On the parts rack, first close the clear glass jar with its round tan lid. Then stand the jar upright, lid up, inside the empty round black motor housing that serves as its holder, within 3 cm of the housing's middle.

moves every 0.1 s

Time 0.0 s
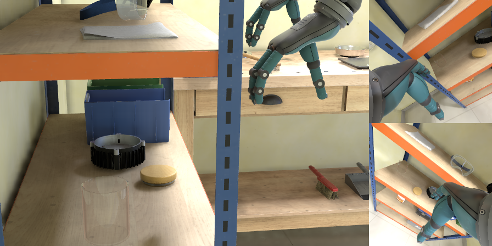C517 R553545573501600500401500484096t515488623i521606624m504606625r487607622e632507650 L544554477501600499599499516096t515512623i521394624m504394625r487393622e654526460

hold
R500501500 L500501500
R500505500e500504500 L500505500e500504500
R500509500e500510500 L500509500e500510500
R500513500e500515500 L500513500e500515500
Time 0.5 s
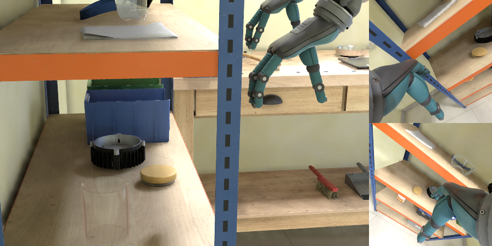C517 R553547573501600500401501484096t515488623i521606624m504606625r487607622e632509650 L544556477501600500599499516096t515512623i521394624m504394625r487393622e654528460

R500517500e500518500 L500517500e500518500
R500521500e500520500 L500521500e500520500
R501525500e501521500 L500525500e501521500
R500526500e502521500 L500527500e502521500
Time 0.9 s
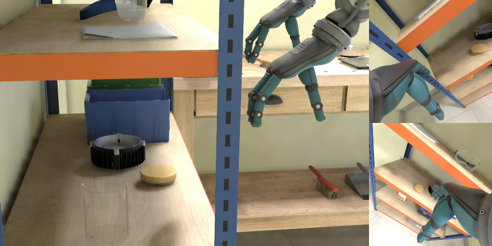C517 R553555573501600500401501484096t515488623i521606624m504606625r487607622e632517650 L544564477501600500599499516096t515512623i521394624m504394625r487393622e654536460

R500523500e501521500 L501524500e501521500
R500520500e500521500 L500520500e500521500
R500520500e500521500 L500519500e500521500
R500521500e500521500 L500520500e500521500
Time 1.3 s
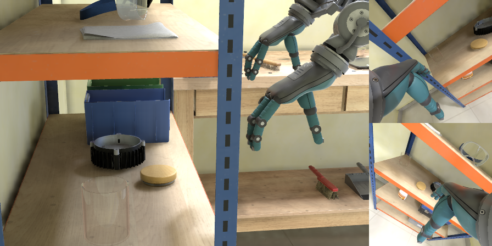C517 R553565573501600500401501484096t515488623i521606624m504606625r487607622e633526650 L544574477501600499599499516096t515512623i521394624m504394625r487393622e654545460

R500521500e500521500 L500521500e500521500
R500522500e500521500 L500522500e500521500
R500521500e500521500 L500521500e500521500
R500521500e500521500 L500521500e500521500
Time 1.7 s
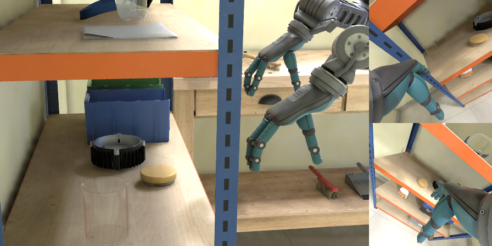C517 R553575573501600500401501484096t515488623i521606624m504606625r487607622e633536650 L544584477501600500599499516096t515512623i521394624m504394625r487393622e654555460

R500520500e500521500 L500520500e500521500
R500521500e500521500 L500521500e500521500
R500520500e499521500 L500520500e500521500
R500520500e500521500 L500521500e500521500
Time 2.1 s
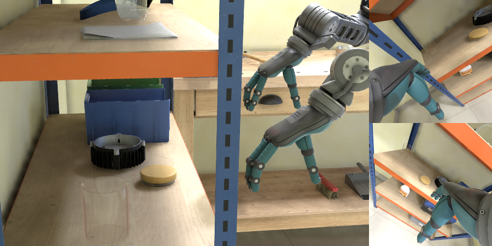C517 R553585573501600500401501484096t515488623i521606624m504606625r487607622e633545650 L544594477501600500599499516096t515512623i521394624m504394625r487393622e654564460

R499521500e500521500 L500521500e500521500
R500522500e500521500 L500521500e500521500
R500521500e500521500 L500521500e500521500
R500520500e500521500 L500520500e500521500
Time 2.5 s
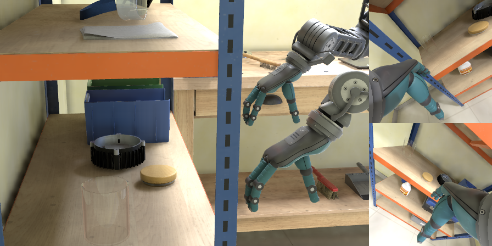C517 R553594573501600500401501484096t515488623i521606624m504606625r487607622e633554650 L544603477501600500599499516096t515512623i521394624m504394625r487393622e654573460

R500520500e500521500 L500520500e500521500
R500521500e500521500 L500521500e500521500
R500520500e500521500 L500520500e500521500
R500520500e500521500 L500521500e500521500
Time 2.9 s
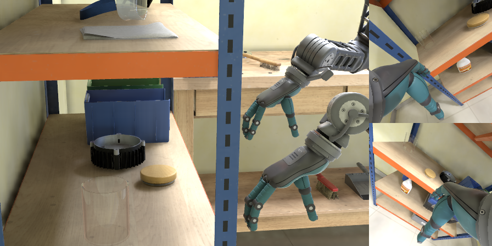C517 R553603573501600500401501484096t515488623i521606624m504606625r487607622e633563650 L544612477501600500599499516096t515512623i521394624m504394625r487393622e654582460

R500521500e500521500 L500521500e500521500
R500520500e499521500 L500520500e499521500
R500516500e498521501 L500515500e498521500
R500511500e498516500 L500511500e498517500
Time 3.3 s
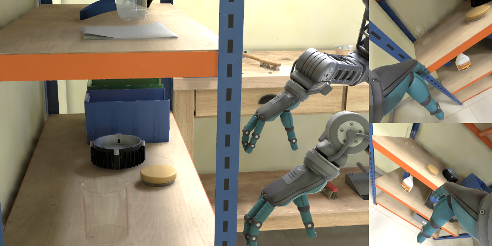C517 R553611573501600500401501484096t515488623i521606624m504606625r487607622e632572650 L544620477501600500599499516096t515512623i521394624m504394625r487393622e654591460

R500506500e499509500 L500507500e499509500
hold
hold
hold
hold
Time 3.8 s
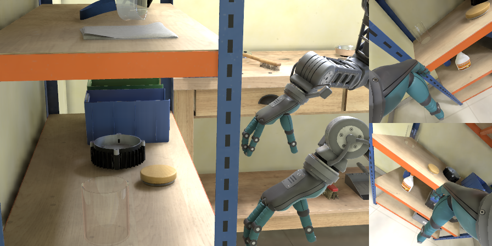C517 R553613573501600500401500484096t515488623i521606624m504606625r487607622e632575650 L544622477501600500599499516096t515512623i521394624m504394625r487393622e654594460

Ri501500500r500487501
Ri502500500m501500500r500460494
Ri502500500m502500500r502440468
Rm502500500r503451451
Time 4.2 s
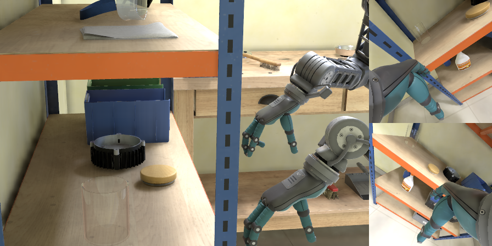C517 R553613573501600500401501484096t515488623i523605624m505606625r487563612e632575650 L544622477501600500599499516096t515512623i521394624m504394625r487393622e654594460

Rr503478454
hold
hold
R486498499495503501500
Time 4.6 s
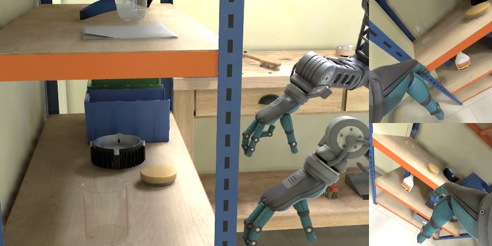C517 R553613573501600500401501484096t515488623i523606624m506606625r490541567e632575650 L544622477501600500599499516096t515512623i521394624m504394625r487393622e654594460

R472495498491507503500
R462492498488509504500
R459492498486510504500
R459492498486511504500
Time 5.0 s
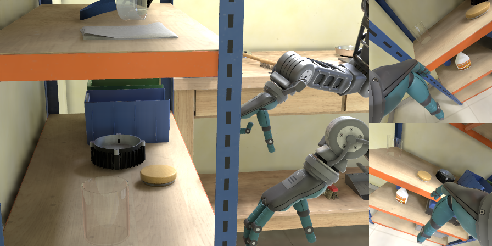C517 R536610571494598481400494499096t515488623i523606624m506606625r490541567e629579645 L544622477501600499599500516096t515512623i521394624m504394625r487393622e654594460

R460493498486511504500
R461494497486511504500
R463495498486511504500
R466496498486511504500
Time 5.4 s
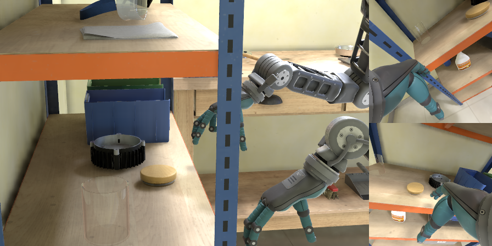C517 R519607569485591462402491518096t515488623i523606624m506606625r490541567e624585636 L544622477501600499599500516096t515512623i521394624m504394625r487393622e654594460

R467497499486511504500e492509482
R469498499486510504500e493509482
R471499500486510504500e496510479
R474501500486511504500e498510476
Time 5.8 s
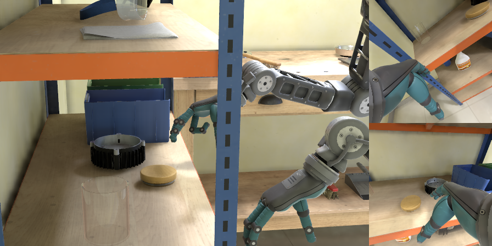C517 R505606568473580447407491534096t515488623i523606624m506606625r490541567e621590627 L544622477501600499599499516096t515512623i521394624m504394625r487393622e654594460

R476502499486511504500e499509475
R477502499487511504500e499508475
R479502500488510504500
R487501500492506503500
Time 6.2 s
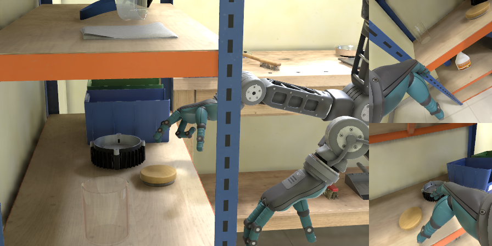C517 R495606567461568438413495549096t515488623i523606624m506606625r490541567e620593617 L544622477501600499599500516096t515512623i521394624m504394625r487393622e654594460

R495500500
R500500501500501500500 L500500501
hold
hold
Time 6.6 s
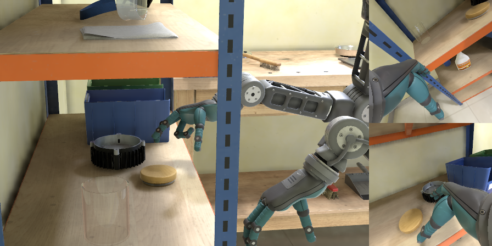C517 R494606568459567438414495550096t515488623i523606624m506606625r490541567e620593615 L544622477501600500599499516096t515512623i521394624m504394625r487393622e654594460

R493508487
R486517474e485502485
R482523466e479501488
R482524468i500497501e476499493
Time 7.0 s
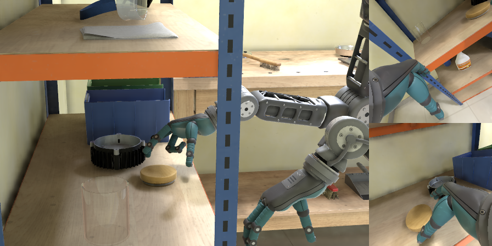C517 R489614556460567437414495550096t515488623i523605624m506606625r490541567e614594610 L544622477501600499599500516096t515512623i521394624m504394625r487393622e654594460

R486520475t500505502i500495502m500497501r500500499e478498497
R490514483t500503501i500498501m500497500e483497500
R495507491t500506502i500497501m500497500
R498502497t500499500i500501500m500499500
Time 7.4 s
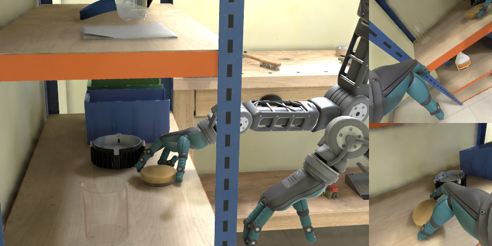C517 R485618550460567438414495550095t515492624i523601626m506603626r490541566e607593609 L544622477501600499599500516096t515512623i521394624m504394625r487393622e654594460

Rt500499500
hold
Rt500506501i501497500m500495500
Rt500513501i501491500m500489500
Rt500512500m500489499
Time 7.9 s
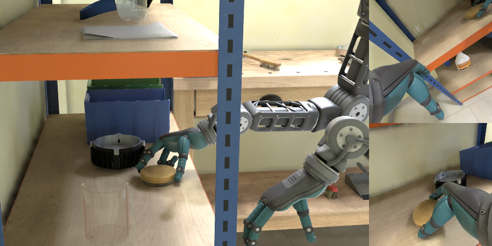C517 R485619550460567438414495550085t515497625i524596627m506598626r490541566e607593609 L544622477501600500599499516096t515512623i521394624m504394625r487393622e654594460

Rt500509499i500495498m500489499
Rt500504501i499503500m500499500
Rt500518502i499497502m500493500r500500498
Rt501532500i499488503m500487499r500500497
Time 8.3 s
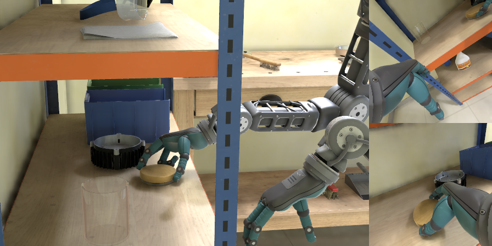C517 R485619550460567438414495550080t515501625i523596626m506595625r490541565e607593609 L544622477501600500599499516096t515512623i521394624m504394625r487393622e654594460

Rt501534498i499485502m500483498
R500498500t501533497i499484501m500481498r500500497
R499488498r500500497
R498476493i499485501
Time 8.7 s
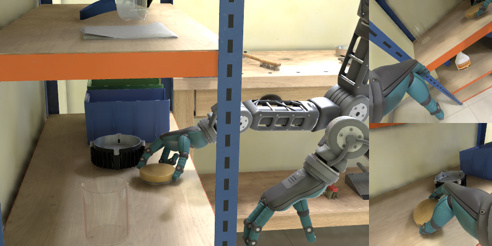C517 R485617550460567438414495550078t515502625i524595627m506594625r490541561e606593609 L544622477501600500599499516096t515512623i521394624m504394625r487393622e654594460

R493471478498500501500r500500497e484497495
R489473463497499502500e475495491
R486475456496499502500r500501497e469492490
R486475454496500502500e464489491
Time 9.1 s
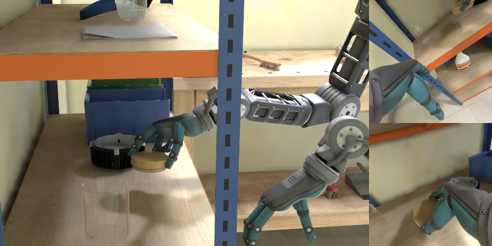C517 R481605536459563435413495550078t515502625i524595627m506594625r490541558e597591605 L544622477501600499599499516096t515512623i521394624m504394625r487393622e654594460

R486475455496500502500e461485492
R486475455496499503500r499501499e461482491
R486476455497499503500e461479489
R486478454497500502500e462478484
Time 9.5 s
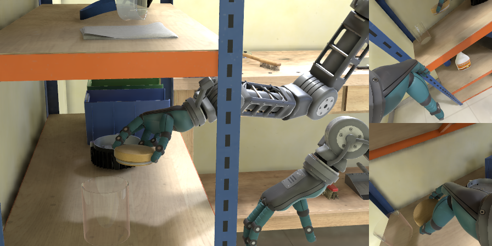C517 R475594516457558431413494550078t515502625i524595627m506594625r489542556e580583601 L544622477501600499599500516096t515512623i521394624m504394625r487393622e654594460

R485484453497500501500e470480471
R485491451e480483460
R486497450e485483454
R487500452e484479458
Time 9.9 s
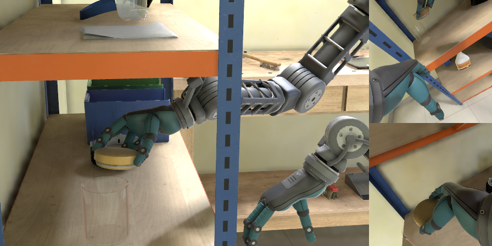C517 R468589495456556430414495550078t515502625i524595627m506594625r489542556e569575585 L544622477501600499599499516096t515512623i521394624m504394625r487393622e654594460

R489500461e483476468
R491500473e486478478
R496500486e492487489
Re498496497
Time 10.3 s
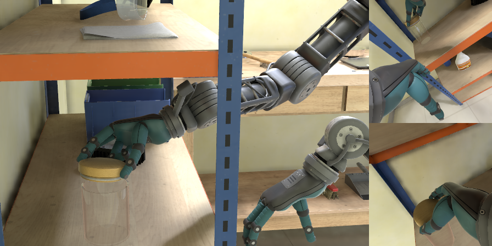C517 R464589482456556430414494550078t515502625i524595627m506594625r489542556e564566574 L544622477501600499599500516096t515512623i521394624m504394625r487393622e654594460

hold
hold
R499501500
R499503500
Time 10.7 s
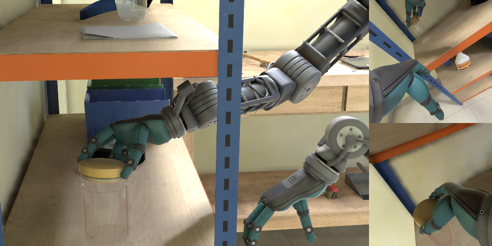C517 R464589482456556430414495550078t515502625i524595627m506594625r489542556e564566574 L544622477501600500599499516096t515512623i521394624m504394625r487393622e654594460

R500504500499500499500e498499502
R501505500e497498503
R500506500499500499500e498498503
R501506499499499499500e498499502
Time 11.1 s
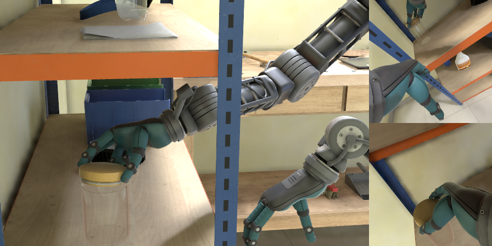C517 R465592482457556429413496550078t515502625i524595627m506594625r489542556e563566575 L544622477501600500599499516096t515512623i521394624m504394625r487393622e654594460

R501505501e498499504
R502502503e498499506
R502501503502500498500e495496505
R501502500506500496500e490488500
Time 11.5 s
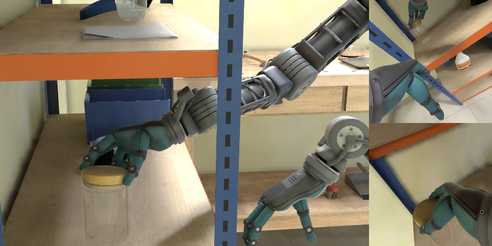C517 R465593483458557429413497550078t515502625i524595627m506594625r489542556e562565577 L544622477501600500599499516096t515512623i521394624m504394625r487393622e654594460

R499502497508500495500e488484495
R498502497507500496500
R499504497505500497500e494489494
R500506498e495491496
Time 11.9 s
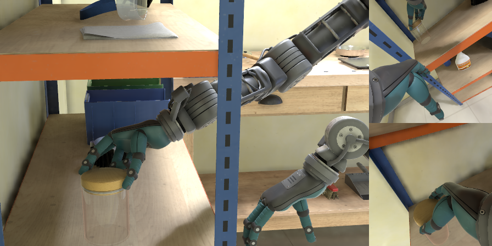C517 R465595482461566435413497549077t515502625i524595627m506594625r489542556e558559575 L544622477501600499599499516096t515512623i521394624m504394625r487393622e654594460

R499505499e497495498
R500507500e499498499
R500509501t502533497i498487501r500501500e499499499
R500511501e499499499
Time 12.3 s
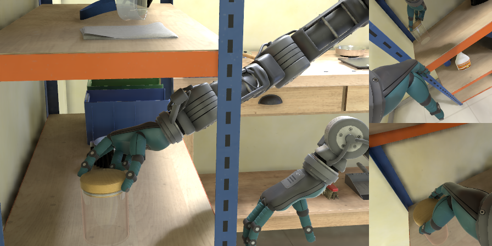C517 R465595481461566436413497549078t517502625i524595627m507594625r489543556e557557575 L544622477501600500599500516096t515512623i521394624m504394625r487393622e654594460

R501513501e499499499
R501500500500500499500e501501500
R501498501t496534497m499482499e502502499
Re501500499
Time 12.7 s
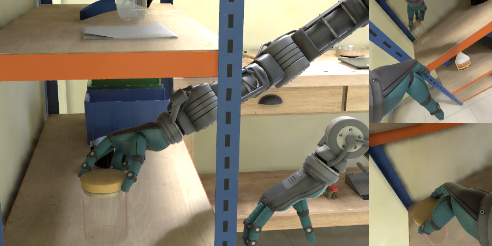C517 R465596481461566436413497549077t517502625i523595626m506594625r489543556e557557575 L544622477501600500599499516096t515512623i521394624m504394625r487393622e654594460

hold
hold
hold
R500499501t499524500i500491501m500487500
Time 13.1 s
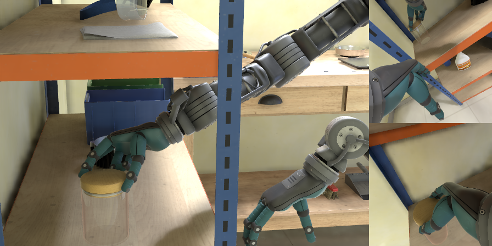C517 R465596481461566436413497549078t517502625i523595626m506594625r489543556e557557575 L544622477501600500599499516096t515512623i521394624m504394625r487393622e654593460

Rt500507500i500497500m500496500e496497501
Rt500499500i500501500m500501500
R500501500499501501500t500497500i500504500m500503500
R500509500494501503500t500495500i500506500m500507500e502505503
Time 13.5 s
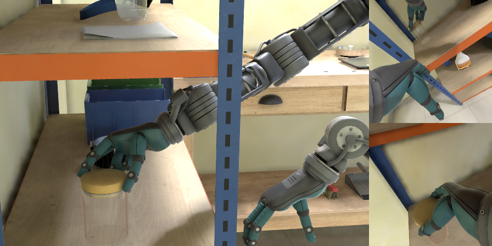C517 R465596481460564435414497550084t516498625i523598626m506597625r489543556e556557575 L544622477501600500599499516096t515512623i521394624m504394625r487393622e654594460

R501520501488500505500t500498500i500502500m500504500r500499503e506512505
R501525503486500506500t499495500i500504499m500505500r500498504e509515504
R502523501487500505500t499496499i500505498r500499505e509512500
R501514500492500503500t499496499i501508497r501499505e505506499
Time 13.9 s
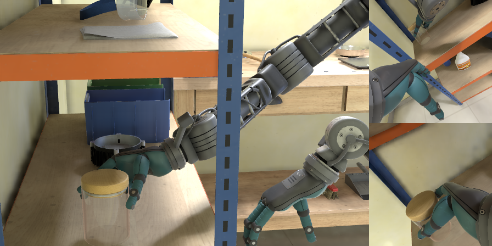C517 R465604482456550425414500550094t516493624i523602626m506602625r489542560e559562576 L544622477501600500599499516096t515512623i521394624m504394625r487393622e654594460

Ri500502499r501499505
R499500500i501500500r500499504
Ri500501500
Rt500507500i500498499m500494500
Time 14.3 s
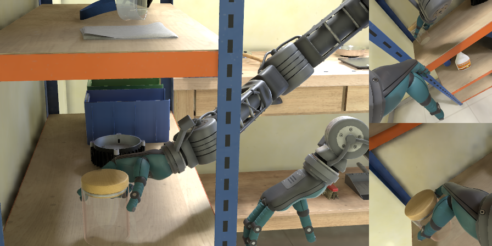C517 R465605482456547424414500550095t515492624i524601626m506603625r490541565e560562576 L544622477501600500599499516096t515512623i521394624m504394625r487393622e654594460

Rt500513500i500492499m500487500r500500501
Rt500507500i500490499
Rt500501500i500496500m500495500
Rt500509501
Rt500523500i500493501m500492500r500500497
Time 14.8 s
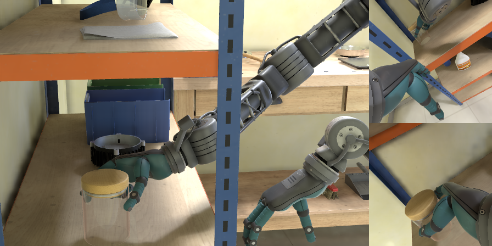C517 R465605482456547424414500550080t515498624i523594625m506594625r490541566e560562576 L544622477501600500599499516096t515512623i521394624m504394625r487393622e654594460

Rt501535498i499486501m500486499
Rt502536497i499484501m500483499r500500497
R499498501t502534497r500500497
R500489502t502533497
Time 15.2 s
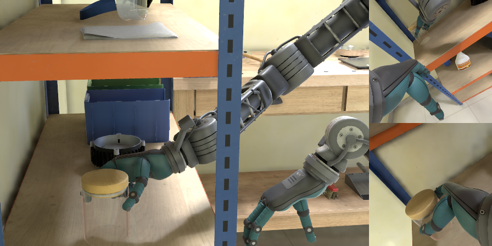C517 R465605482456547424414500550077t515502624i523593626m506594625r490541562e560562576 L544622477501600500599499516096t515512623i521394624m504394625r487393622e654594460

R500480506t502532497r500500497
R499478521500503501500r500501497
R498483537499507502500t503531498i499485501e497505536
R499488547499509501500t503530498m500484499r500501497e499506540
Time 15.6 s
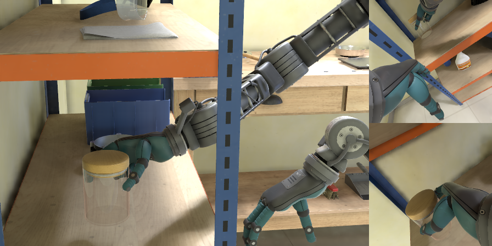C517 R465597491451547426416500555077t514502624i523593626m506594625r490541559e558563587 L544622477501600500599499516096t515512623i521394624m504394625r487393622e654594460

R500490548499508501500t504529498i499486500e502506539
R499490548498508501500t504530498r500501498e504505538
R498490548498509502500e505503536
R499490548499509502500e506502534
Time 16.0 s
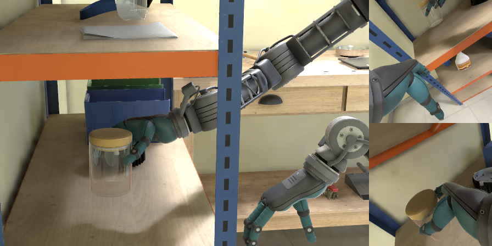C517 R464593512441544432424500565077t515501624i523593625m506594625r490543556e559565604 L544622477501600500599499516096t515512623i521394624m504394625r487393622e654594460

R499491548499508501500e508501533
R498490548499508501500t503529498m500485499e508499532
R499491549499509501500t503528499i500487501m500486499e509498531
R499490549499509501500e509497530
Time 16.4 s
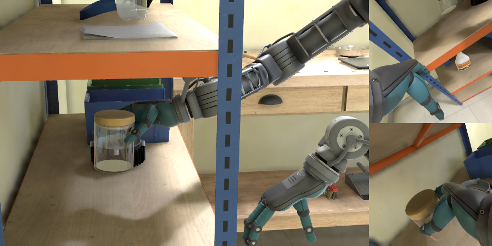C517 R463589534432543440433500575077t515501624i523593625m506594625r490543556e563565618 L544622477501600500599499516096t515512623i521394624m504394625r487393622e654594460

R499491548499509501500t502527499e509497528
R498492548499510501500t503528498
R499495548499511501500t503531498i499485501m500484499e516505519
R499497548500512501500
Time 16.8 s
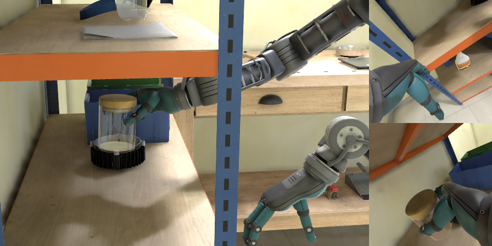C517 R462586555424541450445500584077t515502624i523594625m506594625r490543556e568565629 L544622477501600500599499516096t515512623i521394624m504394625r487393622e654594460

R499500547500513501500
R498500546500514500500t503532497
R499500543500514500500
R499499535500511501500e509506504
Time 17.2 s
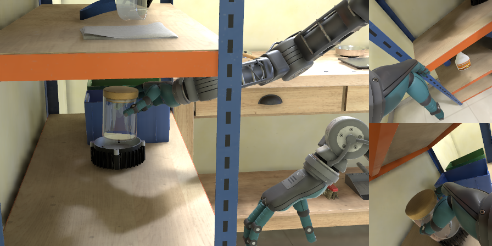C517 R461586576415541466463500593077t515502624i523594626m506594625r490543556e573566634 L544622477501600500599499516096t515512623i521394624m504394625r487393622e654593460

R500500525500508500500e508507502
R500500513
Rt503530498
hold
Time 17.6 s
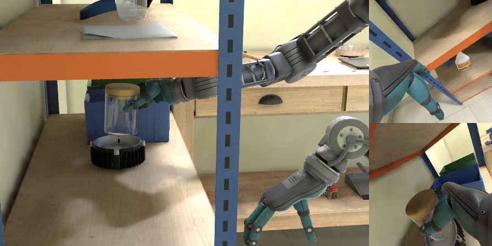C517 R461586583413541472470500595077t515502624i523594626m506594625r490543556e575567635 L544622477501600500599499516096t515512623i521394624m504394625r487393622e654594460

Rt503529498i500486500m500485498
hold
R497503499501501498500t503528499m500485499
R495507498501501496500t502527499i499487501m500486499
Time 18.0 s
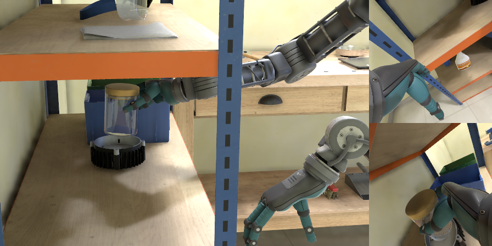C517 R461587583413542473470499595077t515501624i523593625m506594625r490543556e574567634 L544622477501600500599499516096t515512623i521394624m504394625r487393622e654594460

R496512498501500497500t502526499
R499515499t502527499
R501517501t503529498
R500515500
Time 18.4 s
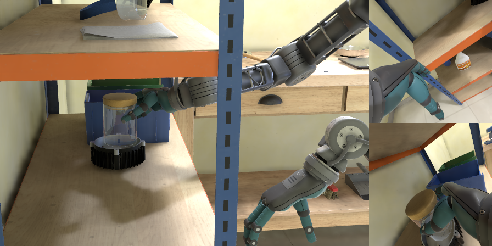C517 R460594582415545474470499595078t515501624i523593626m506594625r490543556e574569632 L544622477501600500599499516096t515512623i521394624m504394625r487393622e654594460

R499512500t503530498i500486501m500485499
R500508500
R500504500
hold
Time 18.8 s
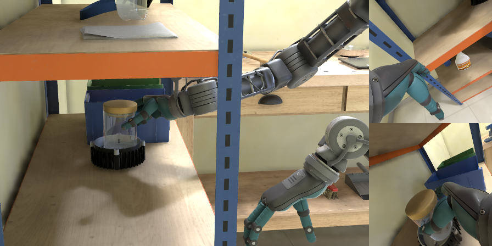C517 R460597582415545474470499595077t515501624i523593626m506594625r490543556e575570631 L544622477501600500599499516096t515512623i521394624m504394625r487393622e654594460

hold
hold
R499502500t501515501i500493501m500492500
Rt500499500i500499500m500499500
Rt500498500i500502500m500502500
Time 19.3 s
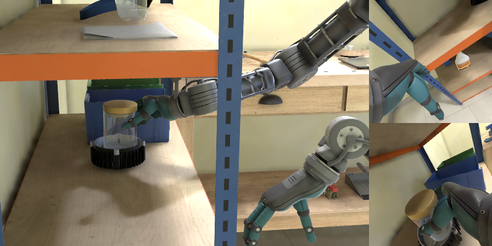C517 R460598582414545474470499595079t516499624i524593626m506594625r490543556e575570631 L544622477501600500599499516096t515512623i521394624m504394625r487393622e654594460

Rt500497500i500505500m500505500
Rt500492500i500511499m500511500r500499502
R502500501t500488498i500510499m500511500r500499505
R509499503t500492498m500507500r500498506
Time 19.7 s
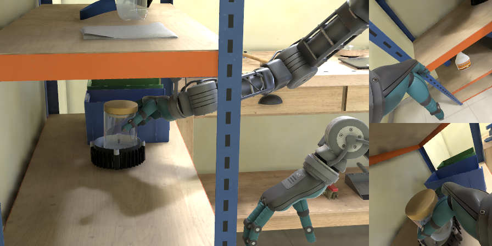C517 R460598582415545474470499595096t515490624i524605625m506604625r490542558e575570631 L544622477501600500599499516096t515512623i521394624m504394625r487393622e654594460

R517498505t500497499m500502500r500498506
R526496508r500499505e520505515
R534495511
R539494512
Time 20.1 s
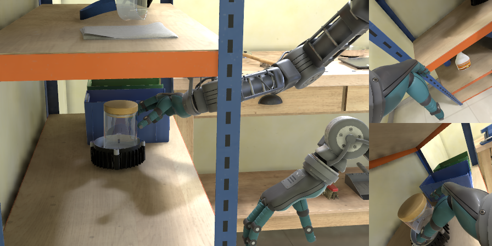C517 R471596586415545473470500595096t515487623i524604625m506606625r490540565e583572638 L544622477501600500599499516096t515512623i521394624m504394625r487393622e654594460

R540493512
R535494511e527501518
R528496509
R516498504
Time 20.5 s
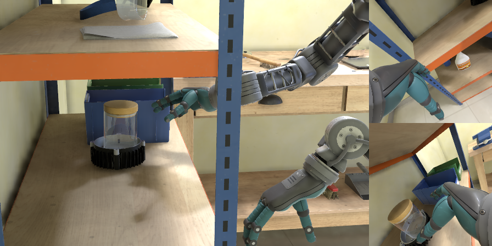C517 R486594591415545474470500595096t516487623i524604625m506606625r490540565e594571647 L544622477501600500599499516096t515512623i521394624m504394625r487393622e654594460

hold
R499499500
hold
hold
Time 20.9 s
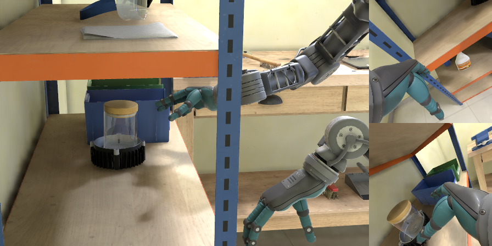C517 R487593591415545474470500595096t516487623i524604625m506606625r490540565e594571647 L544622477501600500599499516096t515512623i521394624m504394625r487393622e654594460

Rr500500501
hold
hold
hold
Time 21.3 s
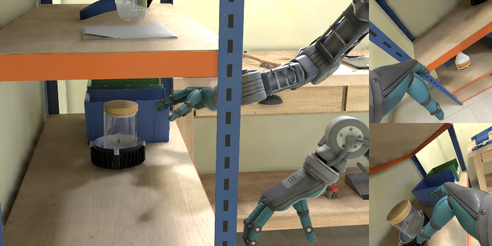C517 R487593591415545474470500595096t516487623i524604625m506606625r490540566e594571647 L544622477501600500599499516096t515512623i521394624m504394625r487393622e654594460

hold
hold
hold
hold
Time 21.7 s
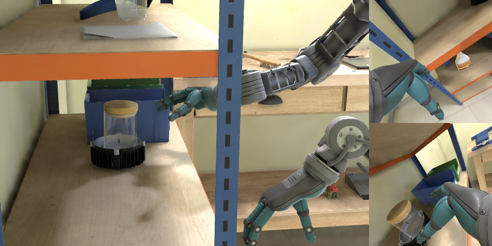C517 R487593591415545474470500595096t516487623i524604625m506606625r490540566e594571647 L544622477501600500599499516096t515512623i521394624m504394625r487393622e654594460

hold
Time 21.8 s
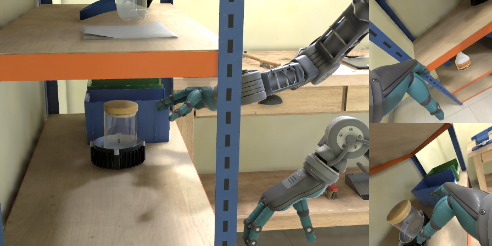C517 R487593591415545474470500595096t516487623i524604625m506606625r490540566e594571647 L544622477501600500599499516096t515512623i521394624m504394625r487393622e654594460

hold
hold
hold
hold
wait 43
done
